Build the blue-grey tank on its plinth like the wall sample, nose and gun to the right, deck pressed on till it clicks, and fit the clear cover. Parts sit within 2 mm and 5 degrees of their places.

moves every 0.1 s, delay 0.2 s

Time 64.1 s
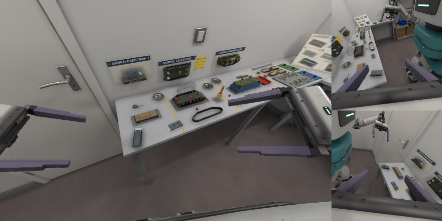C546 R546564297415547523512475596128e618587232 L436573292586549516517503401128e375580218 E493546

hold
B501500503
B502500511
B504500523
B507500534
L499500500 B509500543
R499500501 B510501552
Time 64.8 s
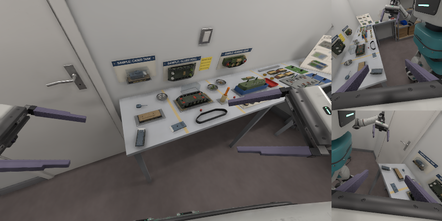C546 R546564297415547523512475596128e618588230 L436573292586549516517503401128e375580219 E493546

B512501560
R499500500 L499500499 B513501567
B514501572
B515501574
B515501576
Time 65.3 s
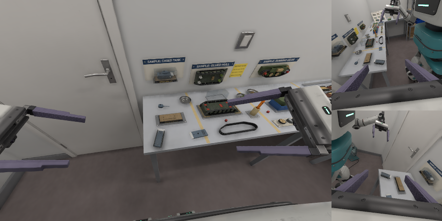C546 R546564297415547523512475596128e619587228 L436573292586549516517503401128e375580220 E493546

B515501576
B514501574
B514501570
B513501565
B512500559
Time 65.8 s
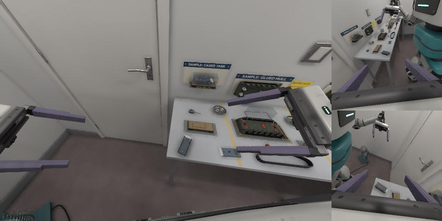C546 R546564297415547523512475596128e619587228 L436573292586549516517503401128e375581220 E493546

B510500551
L501500500 B508501542
B506501531
B504500521
B502500510
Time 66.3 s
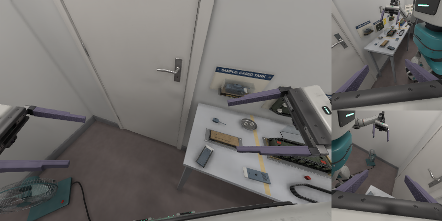C546 R546564297415547523512475596128e619587230 L436573292586549516517503401128e375581219 E493546

R502500499 L501500500
hold
R500500500
hold
hold
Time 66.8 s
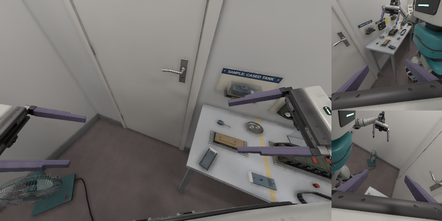C546 R546564297415547523512475596128e618588232 L436573292586549516517503401128e375581218 E493546

R500506500499497499460
R500515500498493498460
R499532500496484496460
R499549500494476494500
R501557501493472492460
R502559500494471490474e498493541
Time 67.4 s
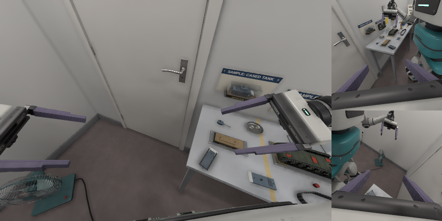C546 R546575297414551504493479598105e619586234 L436573292586549516517503401128e375581218 E493546

R503561500496470489500e484505547
R503563501497469488500e475509548
R503557501498473489500e480501540
R502548500499479491500e490492530
R501535498501487494500e499490517
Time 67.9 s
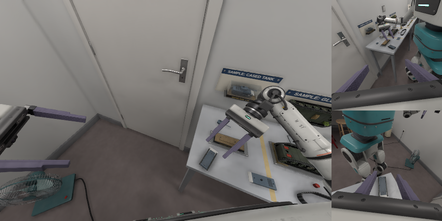C546 R547608297437563454438495578068e615584257 L436573292586549516517503401128e375581218 E493546

R499522498e504492505
R499511498e504495500
hold
R500501500
R500500500500500500500
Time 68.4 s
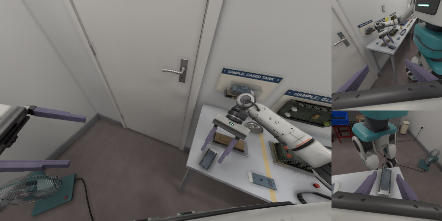C546 R548622297450567445426500567068e613581266 L436573292586549516517503401128e375581218 E493546

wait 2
R499502500
R499506499e502497500
R498513498e504495500
R497518498e501499499
R497516497
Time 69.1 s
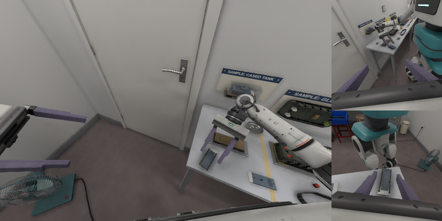C546 R547623296450567445426500567068e614580266 L436573292586549516517503401128e375581218 E493546

R498510498500500500471
R498505499
R499502499
hold
hold
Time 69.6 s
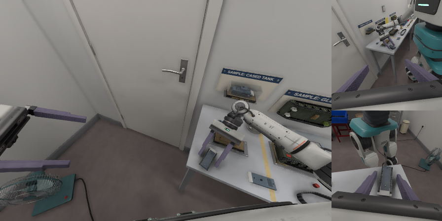C546 R546630295450567445426500567067e613581265 L436573292586549516517503401128e375581218 E493546

hold
hold
R502490500500501500495
R506478502500502500500e511485501
R522465508500508500500e524470494
R538456515499517500500
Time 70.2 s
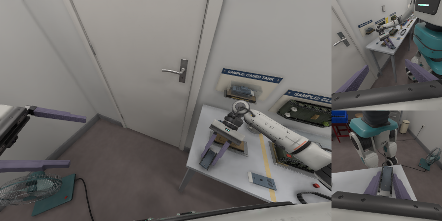C546 R546629295450567445426500568041e614580265 L436573292586549516517503401128e375581218 E493546

R548458522500527501500
R551467525500533501500
R544480527499536500500
R533493528499537500500
R520507529500537501500
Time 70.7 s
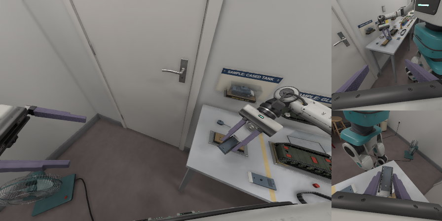C546 R567608304432567469458500591041e631558252 L436573292586549516517503401128e375581218 E493546

R511519528501537500500e502444490
R503528524501533499500e499468495
R497530517501527500500
R496526506500516500500
R498517500500507500500
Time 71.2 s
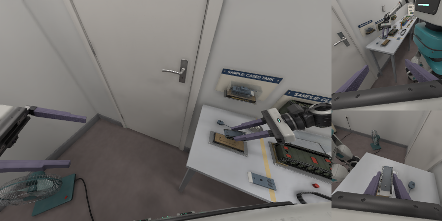C546 R577614319428567519525500597041e635529243 L436573292586549516517503401128e375581218 E493546

R499509498
hold
hold
hold
R500500499
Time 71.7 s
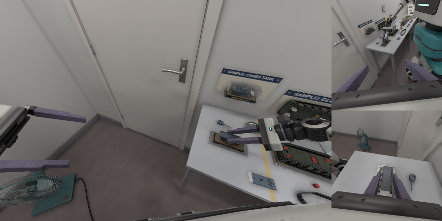C546 R577622320431567530540500592041e635530243 L436573292586549516517503401128e375581218 E493546

R500500499500500499500
R500501499
hold
R500503500
R500505500
R500505500
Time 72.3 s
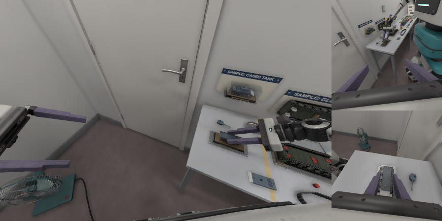C546 R577622320432567529539500592041e635530243 L436573292586549516517503401128e375581218 E493546

R500505500
R500504500
hold
R500501500
hold
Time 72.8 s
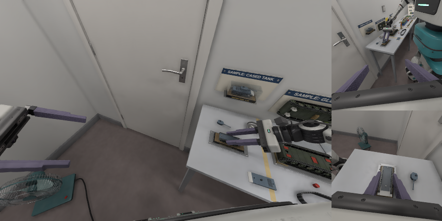C546 R576625320432567529539500592041e636532243 L436573292586549516517503401128e375581218 E493546

hold
R500500500500500500514
hold
hold
hold
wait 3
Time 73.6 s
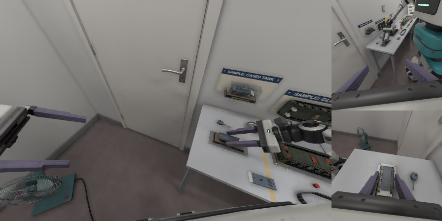C546 R576625320432567529539500592055e636532243 L436573292586549516517503401128e375581218 E493546

hold
R504494499
R508486496
R514477491500499500500
R522473484500498500525
R531477474500497500500
R537486466500496501500
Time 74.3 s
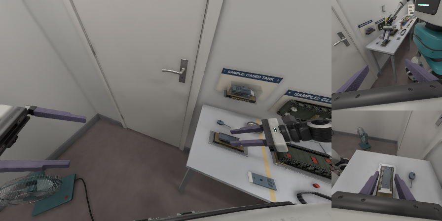C546 R580619318432567529539500592055e635525242 L436573292586549516517503401128e375581218 E493546

R538494465500496501500
R535500469499497500500
R524503479499497500500
R512504488
R504503495
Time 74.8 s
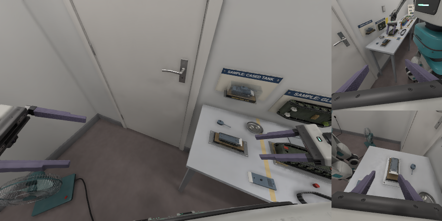C546 R600612300430567525534500594080e632512234 L436573292586549516517503401128e375581218 E493546

hold
hold
B499500500
B490500500
B475500500
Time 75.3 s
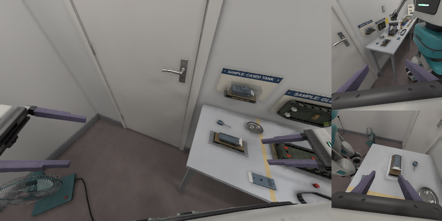C546 R602613298430567524532500595080e632512234 L436573292586549516517503401128e375581218 E493546

B461500500
B454500500
B455500500
B465500501
B481500501
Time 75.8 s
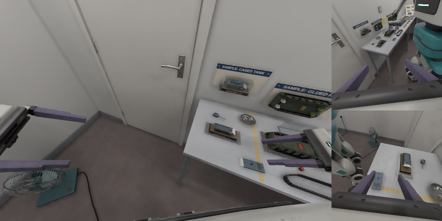C546 R602613298430567524532500595080e632512237 L436573292586549516517503401128e374581221 E493546

hold
hold
hold
hold
hold
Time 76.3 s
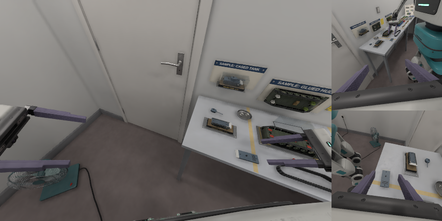C546 R602613298430567524532500595080e632512234 L436573292586549516517503401128e375581217 E493546

hold
R497505501500500500495
R494511502
R491519504
R488525505
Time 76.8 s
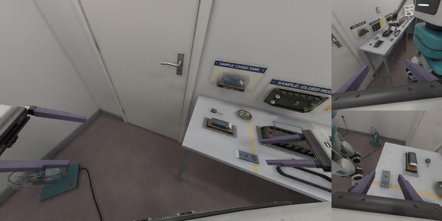C546 R601615298430567524532500595080e633513235 L436573292586549516517503401128e375581218 E493546

R490523504500500500495
R494517502
R497509501500501499497
hold
R500499499500500500500
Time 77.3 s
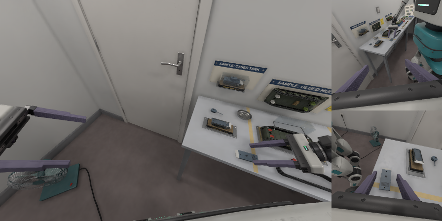C546 R596626300430567524532500595067e635522238 L436573292586549516517503401128e375581218 E493546

hold
hold
R500502501
R499505501
R498510501
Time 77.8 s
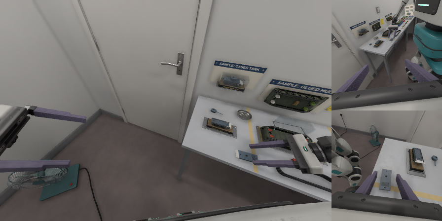C546 R596626300430567524532500595067e635521238 L436573292586549516517503401128e375581218 E493546

R497513501
R497511501
R498507501500500500465
R499503501
hold
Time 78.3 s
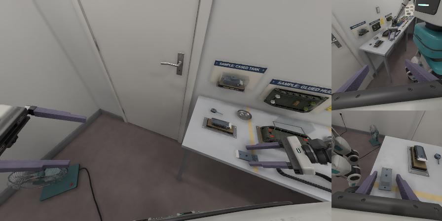C546 R595631300430567524532500595067e635526239 L436573292586549516517503401128e375581218 E493546

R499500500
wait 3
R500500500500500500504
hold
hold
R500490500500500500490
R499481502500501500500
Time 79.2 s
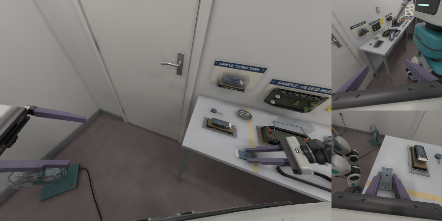C546 R595631301430567524532500595039e636527239 L436573292586549516517503401128e375581218 E493546

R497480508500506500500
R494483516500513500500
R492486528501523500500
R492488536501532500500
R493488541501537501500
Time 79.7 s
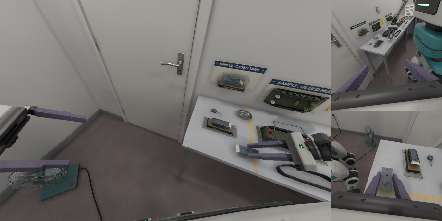C546 R593623306434567534546500589040e634518236 L436573292586549516517503401128e375581218 E493546

R495488541500537501500
R496490535499533500500
R497492529500528499500
R497493527500527500500e505531504
R497492529500531500500
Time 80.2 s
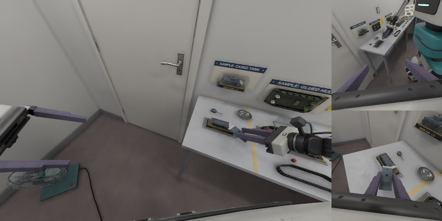C546 R590617325465567565588500547039e635521230 L436573292586549516517503401128e375581218 E493546

R498491529501535499500
R498492525501536499500
R499495520501537500500
R499496517500537500500
R498497515500538499500
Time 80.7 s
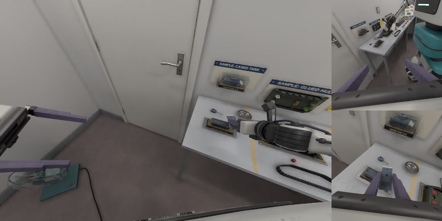C546 R588613340508567574599500488039e635540245 L436573292586549516517503401128e375581218 E493546

R497499511500539499500
R496500506500538499500
R496502501499533499500
R495504497499528500500e464501535
R495505496500526500500e468475537
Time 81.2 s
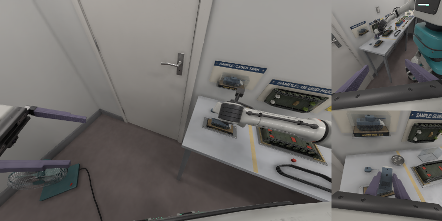C546 R586612347555567550567501426039e616561279 L436573292586549516517503401128e375581217 E493546

R494505495500530500500e463462539
R493504494500535501500e459465534
R491503494500538501500e457477526
R490504495500537501500e457488520
R490504496500532501500e463494514
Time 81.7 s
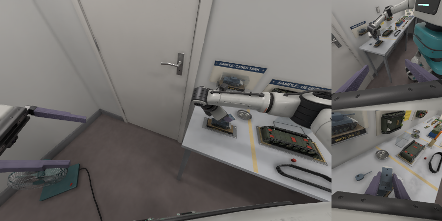C546 R582614345574566511515500401039e595550299 L436573292586549516517503401128e375581218 E493546

R492503498501526501500e471497509
R495505500501516500500e479500505
R497508502500506500500e487502502
R499507501500501500500e494502501
hold
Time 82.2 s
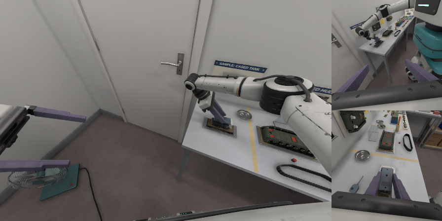C546 R578616343568567471461500408039e575547307 L436573292586549516517503401128e375581218 E493546

hold
hold
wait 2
R500500501
hold
hold
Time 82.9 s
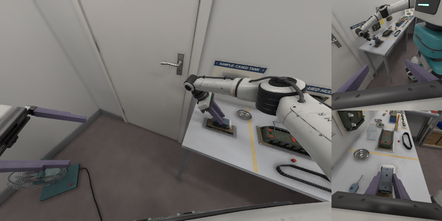C546 R577618343568567470460500408039e574548307 L436573292586549516517503401128e375581218 E493546

hold
R500500499
R499500497499501499500e496496501
Re496496501
R499501500
R500503500e498496500
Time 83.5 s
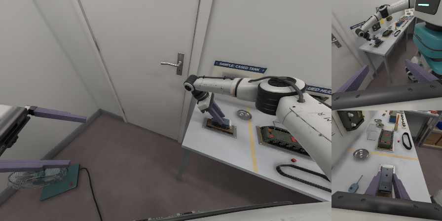C546 R577618343568566470459500409039e573547307 L436573292586549516517503401128e375581218 E493546

R500504500e496497501
R500504500e498498500
R500505500e497497500
R500503500e500499499
R500502500e501501499
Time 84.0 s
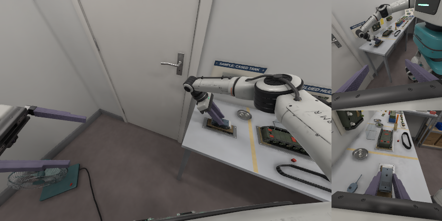C546 R577620343568566469459500409039e572546308 L436573292586549516517503401128e375581218 E493546

hold
hold
R500505500501500501500
R500509501501500502500
R499514501501500503500
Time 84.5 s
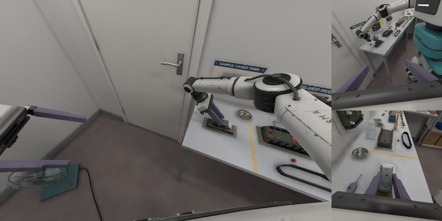C546 R577620343568566469459500409039e571546308 L436573292586549516517503401128e375581218 E493546

R499518501502499504500
R499520501502499505500
R499522501
R499522501501499505500
R499521500
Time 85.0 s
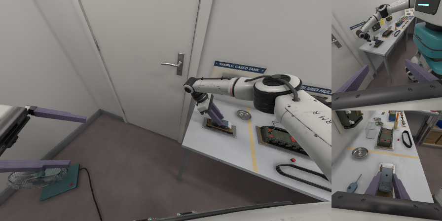C546 R577621344568567470459501409039e572546309 L436573292586549516517504401128e375581219 E493546

R499515500500499504500
R500510500499499502500
R500505500499499500500
R500501500
R500500500499500500500
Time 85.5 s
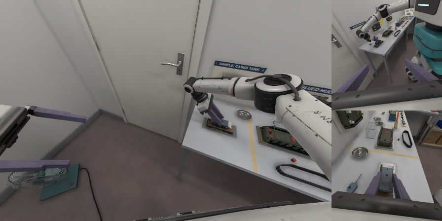C546 R577621344568567470459501409039e572546308 L436573292586549516517504401128e375581218 E493546

hold
hold
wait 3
R501501499
hold
hold
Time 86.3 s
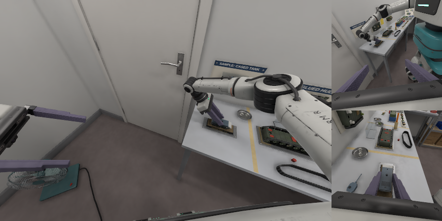C546 R577621343568567470459500409039e571546308 L436573292586549516517503401128e375581218 E493546

hold
R500501500500500499514
hold
hold
hold
hold
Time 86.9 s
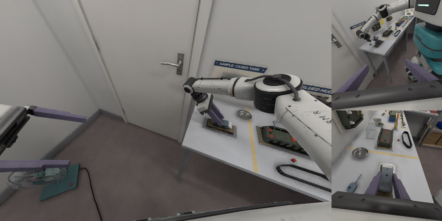C546 R577621343569566470459501409039e571546308 L436573292586549516517503401128e375581218 E493546

hold
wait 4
R500499500
hold
hold
hold
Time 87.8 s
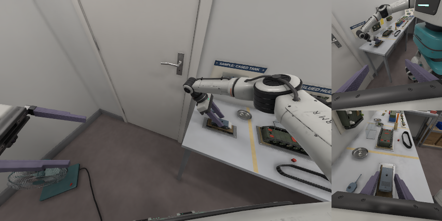C546 R577621343569566470459500409053e571546308 L436573292586549516517503401128e375581218 E493546

R499493502
R498485504500499501500
R502478504500497502500
R509475501501494503527e521472498
R518480497502486504500
R525487494501478505500
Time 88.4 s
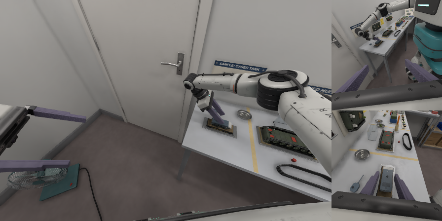C546 R577615344568567471461500408053e573542308 L436573292586549516517503401128e375581218 E493546

R530491492500471505500
R532490491500465504500
R533488491500462502500e560481458
R532488491499461499500e558488450
R530489491500463497500e554498443
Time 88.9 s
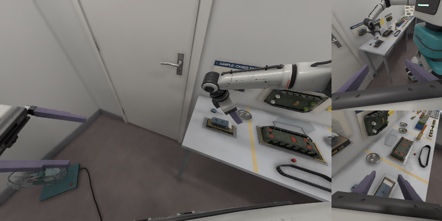C546 R593606341567574511515501401080e608526291 L436573292586549516517503401128e375581218 E493546

R527489492502467496500
R524490493503469496500
R519492495504470496500
R514493497505471495500
R510495498504478495500e511532436
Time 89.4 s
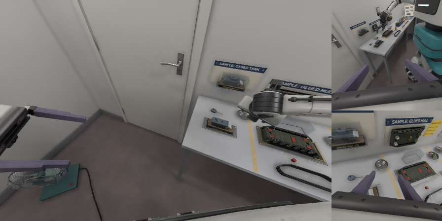C546 R607600337551570550569501428080e630530261 L436573292586549516517503401128e375581218 E493546

R505496499503487497500e503514462
R502499500501494499500
hold
hold
hold
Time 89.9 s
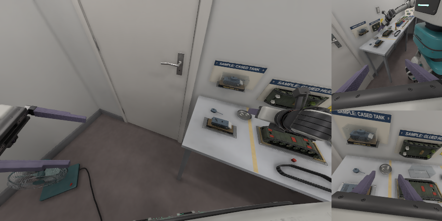C546 R611598336534564569590500456080e636544232 L436573292586549516517503401128e375581218 E493546

R500500500
B502500507
B506500522
R499500501 B510500538
B513501552
R499500501 L499500500 B515501561
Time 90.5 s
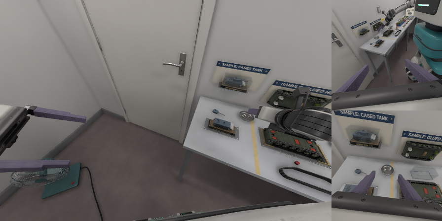C546 R611598336534564569590500456080e636544233 L436573292586549516517504401128e374581218 E493546

L499500499 B516501565
B515501563
B513501556
B511500545
R500500499501499500500 B507500530
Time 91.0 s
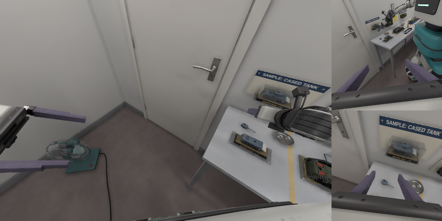C546 R611598336534564569590500456080e636543233 L436573292586549516517503401128e375581217 E493546

B503500513
R502500498500500500500 L501500500
hold
hold
hold
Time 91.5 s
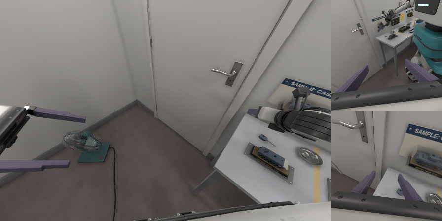C546 R611598336534563570590500456080e636544232 L436573292586549516517503401128e375581218 E493546

E499500
E485496
E458487
E424477
E394469
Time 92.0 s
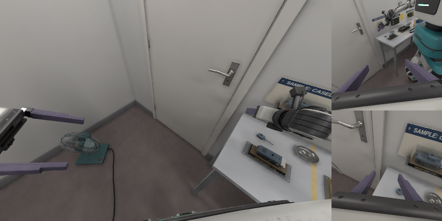C545 R604598342529563572592500462080e636544240 L432574288585549522523503403128e376581210 E490545

E375464
E372463
E384466
E410473
E446484
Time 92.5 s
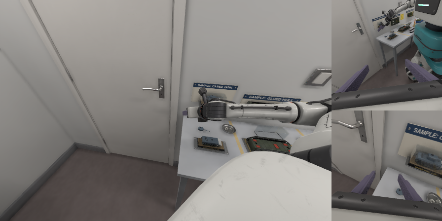C536 R527602380486563576598500518080e609547311 L412577242560549564572503430128e406584145 E457536

hold
hold
hold
hold
hold
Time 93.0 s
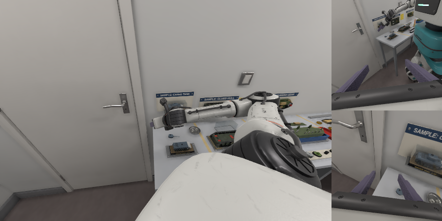C531 R489603382468563570591500541080e585549335 L411579219542549576587503450128e429586125 E443532

hold
R504510500501498500472
R510521500502495501500e516501487
R520531501503487503500
R528537503505479504500
R529535504505475504500
R526530504503473502500
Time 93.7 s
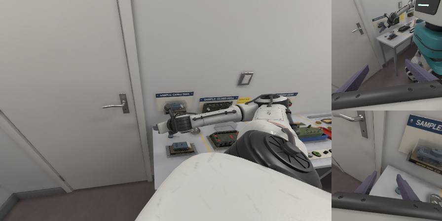C531 R494612382460561568587500550059e593550328 L411579219542549576587503450128e430586125 E443532

R523526505501471501500
R520519507500469500500
R515512509499467499500
R507504510498470497500
R500499509498475495500
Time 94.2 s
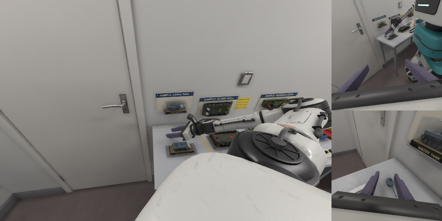C531 R509628386426556536544499590052e598543321 L411578219542549576587503450128e429586125 E443532

R497502505499484495500
R496507501499493498500
R497506500
hold
R500500500
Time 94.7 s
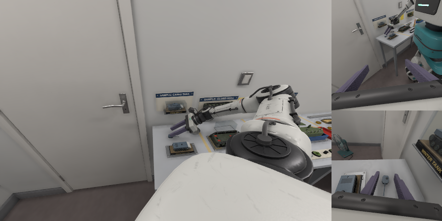C531 R509630389422561509512500599052e590541331 L411579219542549576587503450128e429586125 E443532

hold
hold
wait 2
R501500500
hold
hold
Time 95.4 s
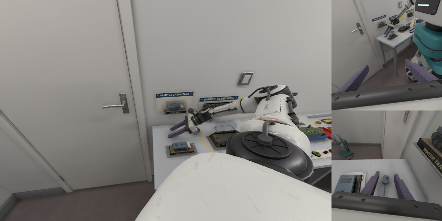C531 R509630389422561509512500599052e590542332 L411579219542549576587503450128e429586125 E443532

hold
R499502500
R498505500
R497510500501500499500
R497514500
R497512500
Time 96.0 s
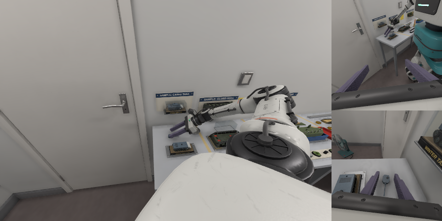C531 R509632389422561510512500599052e589542332 L411579219542549576587503450128e429586125 E443532

R498507501500500500472
R498503500
hold
hold
hold
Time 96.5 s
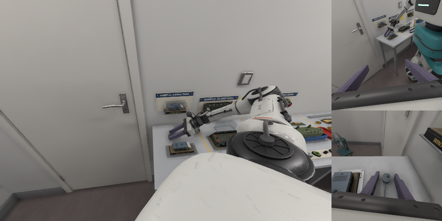C531 R507636389422562510512499599052e586544335 L411579219542549576587503450128e429586125 E443532

hold
hold
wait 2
R499489499500500500495
R498478496500499500500
R501473486500496500500
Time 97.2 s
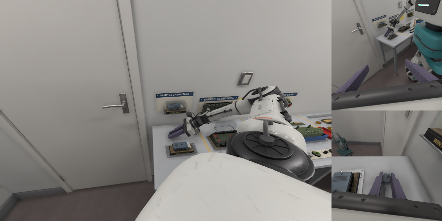C531 R507636389422562510512499599026e586544334 L411579219542549576587503450128e429586125 E443532

R505472475500493500500
R514475461500490500500
R523479451499488500500
R528487452499489500500
R527496459499490500500
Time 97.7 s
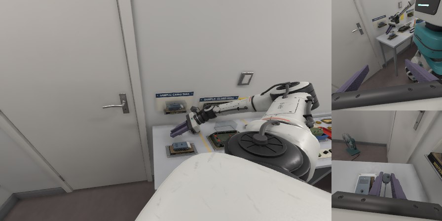C531 R511622376422562501501499600026e595537325 L411579219542549576587503450128e429586125 E443532

R518504474
R509509489499497501500
R503507497
hold
hold
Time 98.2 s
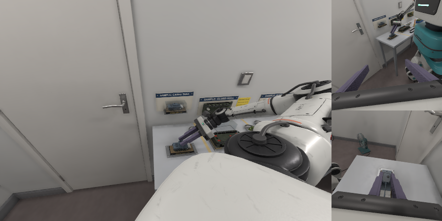C531 R521622360422562491489500599026e602533315 L411579219542549576587503450128e429586125 E443532

hold
R500500501
hold
R500501501
R500502500
R500503500
R500504500
R500504500
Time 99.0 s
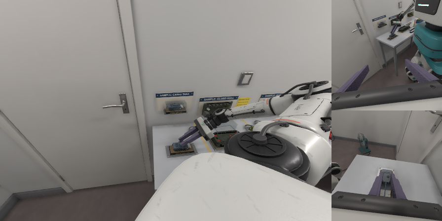C531 R521622361422562491489500599026e602533315 L411579219542549576587503450128e429586125 E443532

R500503500
hold
hold
R500501500500500500514
hold
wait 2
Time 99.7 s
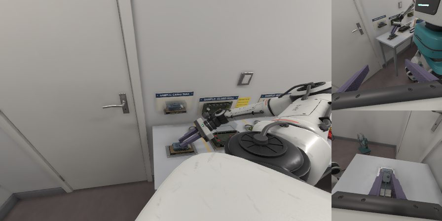C531 R521624361422562491489500599026e602534316 L411579219542549576587503450128e429586125 E443532

hold
hold
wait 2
R500491501500501500500
R502483502500503500540
R508485507500509500540
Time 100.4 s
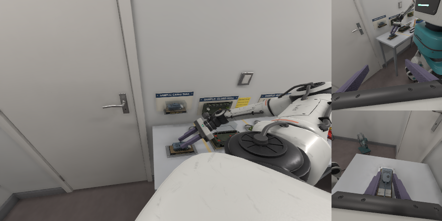C531 R521624361422562491489500599040e602534316 L411579219542549576587503450128e429586125 E443532

R515491513500517500540
R523495520500526501540
R530496525500532501540
R534496527501535501525
R536496528501536500500
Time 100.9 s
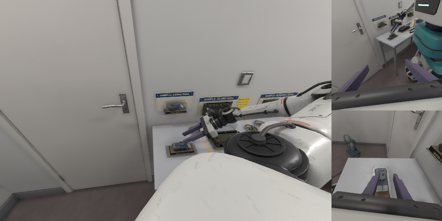C532 R528618366422562512515500599057e606530306 L411579219542549576587503450128e429586125 E443532

R537496527500536500500
R538497526500536501500
R537498525501536501500
R537498524502536500500
R538499523502536500500
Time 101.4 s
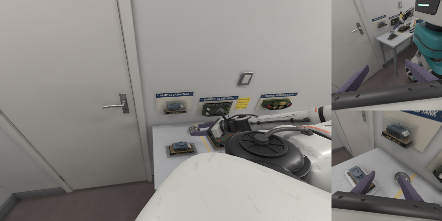C531 R548616381447561559574500567082e611528289 L411579219542549576587503450128e429586125 E443532

R538499521501536500500e502521503
R537500519501536500500e498517518
R536501517502536500500e495511530
R536502517502536499500e492517536
R536502515502536499500e488522540
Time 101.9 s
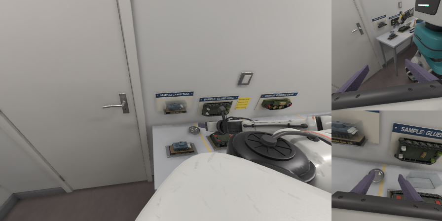C531 R568615393497559581600501504082e612536289 L411578219542549576587503450128e429586125 E443532

R535502513502536498500e483522543
R533502511502536498500e478518546
R532502510502536498500e473514547
R531502510502535498500e470509545
R526502508501529498500e472504537
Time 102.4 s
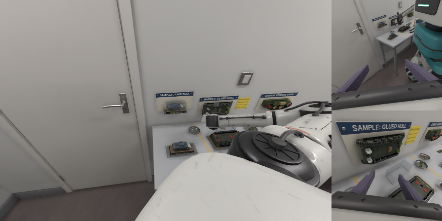C531 R588617400550556566580500439082e605546311 L411578219542549576587503450128e429586125 E443532

R520502507501522498500e477502527
R515503507501512499500
R510504508500504500500
R506503505
hold
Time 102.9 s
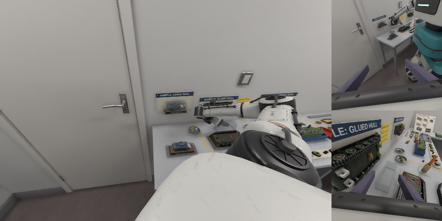C532 R601618404577553536542500409082e592549329 L411578219542549576587503450128e429586124 E443532

hold
hold
R501502501
R503505501
R507511503e494494507
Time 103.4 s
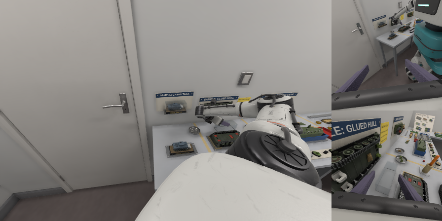C531 R602619405577553536542500409082e592549329 L411578219542549576587503450128e429586125 E443532

R510515504e491491510
R511517504e491493509
R510516504e491496509
R507512503e492497508
R504507502500500500474
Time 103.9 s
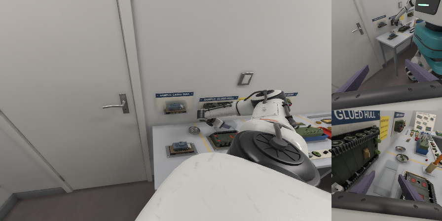C531 R607627407577552536542500409082e588546333 L411579219542549576587503450128e429586125 E443532

R502503501
hold
R501500500
hold
hold
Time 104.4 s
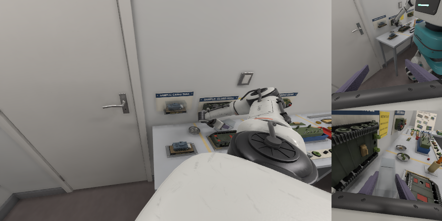C531 R609629408577552536542500409058e586545335 L411579219542549576587503450128e429586125 E443532

hold
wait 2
R497496499
R492490497
R485483495
R479480492500501500500
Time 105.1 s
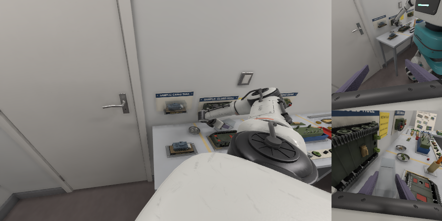C532 R608628408577553536542500409058e586545334 L411578219542549576587503450128e429586124 E443532

R471484491500502500500
R462489490500503500500
R448491488500504500500
R438491486500505500500
R434491484500506500500
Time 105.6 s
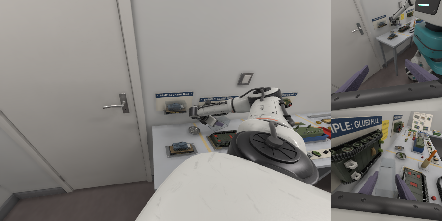C531 R591620403578553533539501408058e586545335 L411578219542549576587503450128e429586125 E443532

R436492482500506499500
R441492479500506499500
R446492475500506500500
R450493472500506500500e460495513
R453494470500506500500e455484511 Le500499500
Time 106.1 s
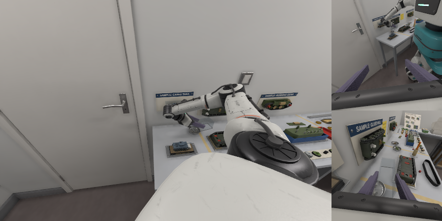C532 R556615393581553525529501404058e565545348 L411579219542549576587503450128e429586125 E443532

R458493468500506500500e455479507
R464493464500506500500e459481504
R468494461500506500500e464483501
R471495460500506500500e467486499
R474496464500506500500e471491498
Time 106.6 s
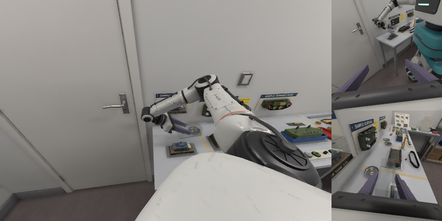C531 R532611375584552517519501402058e542539353 L411579219542549576587503450128e429586125 E443532

R478497472500505501500e475493497
R486502483
R494507493499502500500
hold
hold
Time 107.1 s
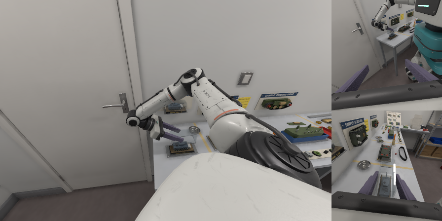C531 R521609360585552511512502401058e527533352 L411578219542549576587503450128e429586125 E443532

hold
R501503500500500501500
R501507501
R501514501
R500520500
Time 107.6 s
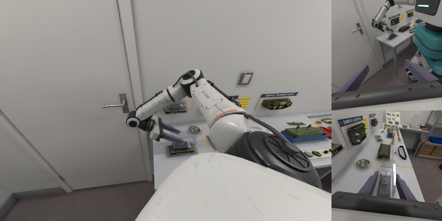C531 R521611360584553510511501401058e526534352 L411578219542549576587503450128e429586124 E443532

R500522500
R500521500
R500515500
R499509500
R499506500
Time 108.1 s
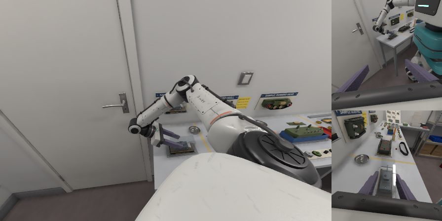C531 R521622361585553510511501401058e523539352 L411578219542549576587503450128e429586124 E443532

R500504500
R500503500
hold
R500501500
hold
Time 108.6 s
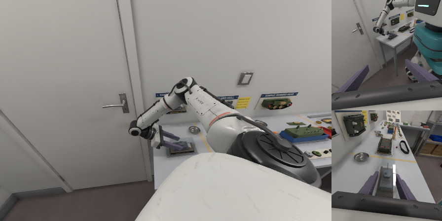C531 R521625361585552510511501401058e522541352 L411578219542549576587503450128e429586125 E443532

hold
R500501500500500500513
hold
hold
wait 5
R498495500
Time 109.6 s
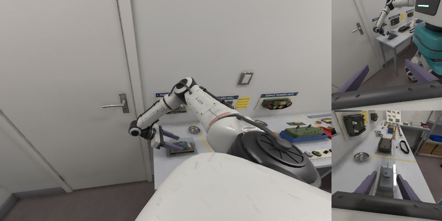C531 R521625361585553510511501401071e522541352 L411578219542549576587503450128e429586124 E443532

R494486499
R486463498500500501500e501478499
R479442498500500501509e500466497
R474444496499500502500e490463493
R473459496499500502500e483467490
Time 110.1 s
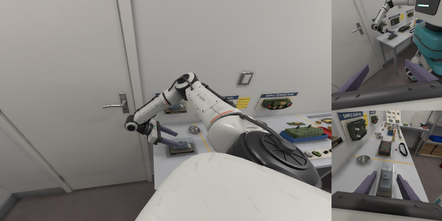C532 R517613360584554510511501401071e522537352 L411578219542549576587503450128e429586124 E443532

R480481498e483483492
R489500499500500500500
R495506499
hold
hold
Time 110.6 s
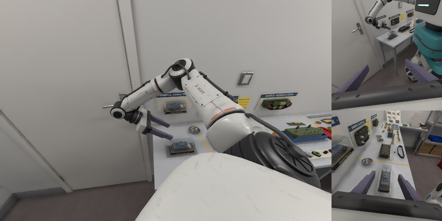C531 R506600359582556510511501401080e516525348 L411578219542549576587503450128e429586124 E443532

hold
hold
hold
hold
hold
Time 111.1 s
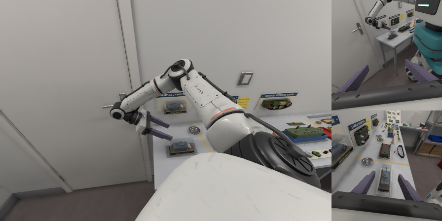C531 R506601359582556510511501401080e515525348 L411578219542549576587503450128e429586125 E443532

hold
hold
hold
hold
hold
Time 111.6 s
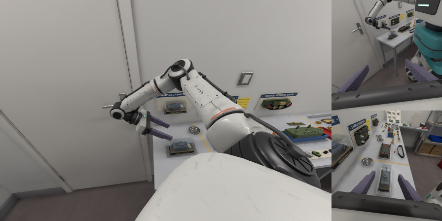C531 R506601359582556510511501401080e515525348 L411578219542549576587503450128e429586125 E443532

done
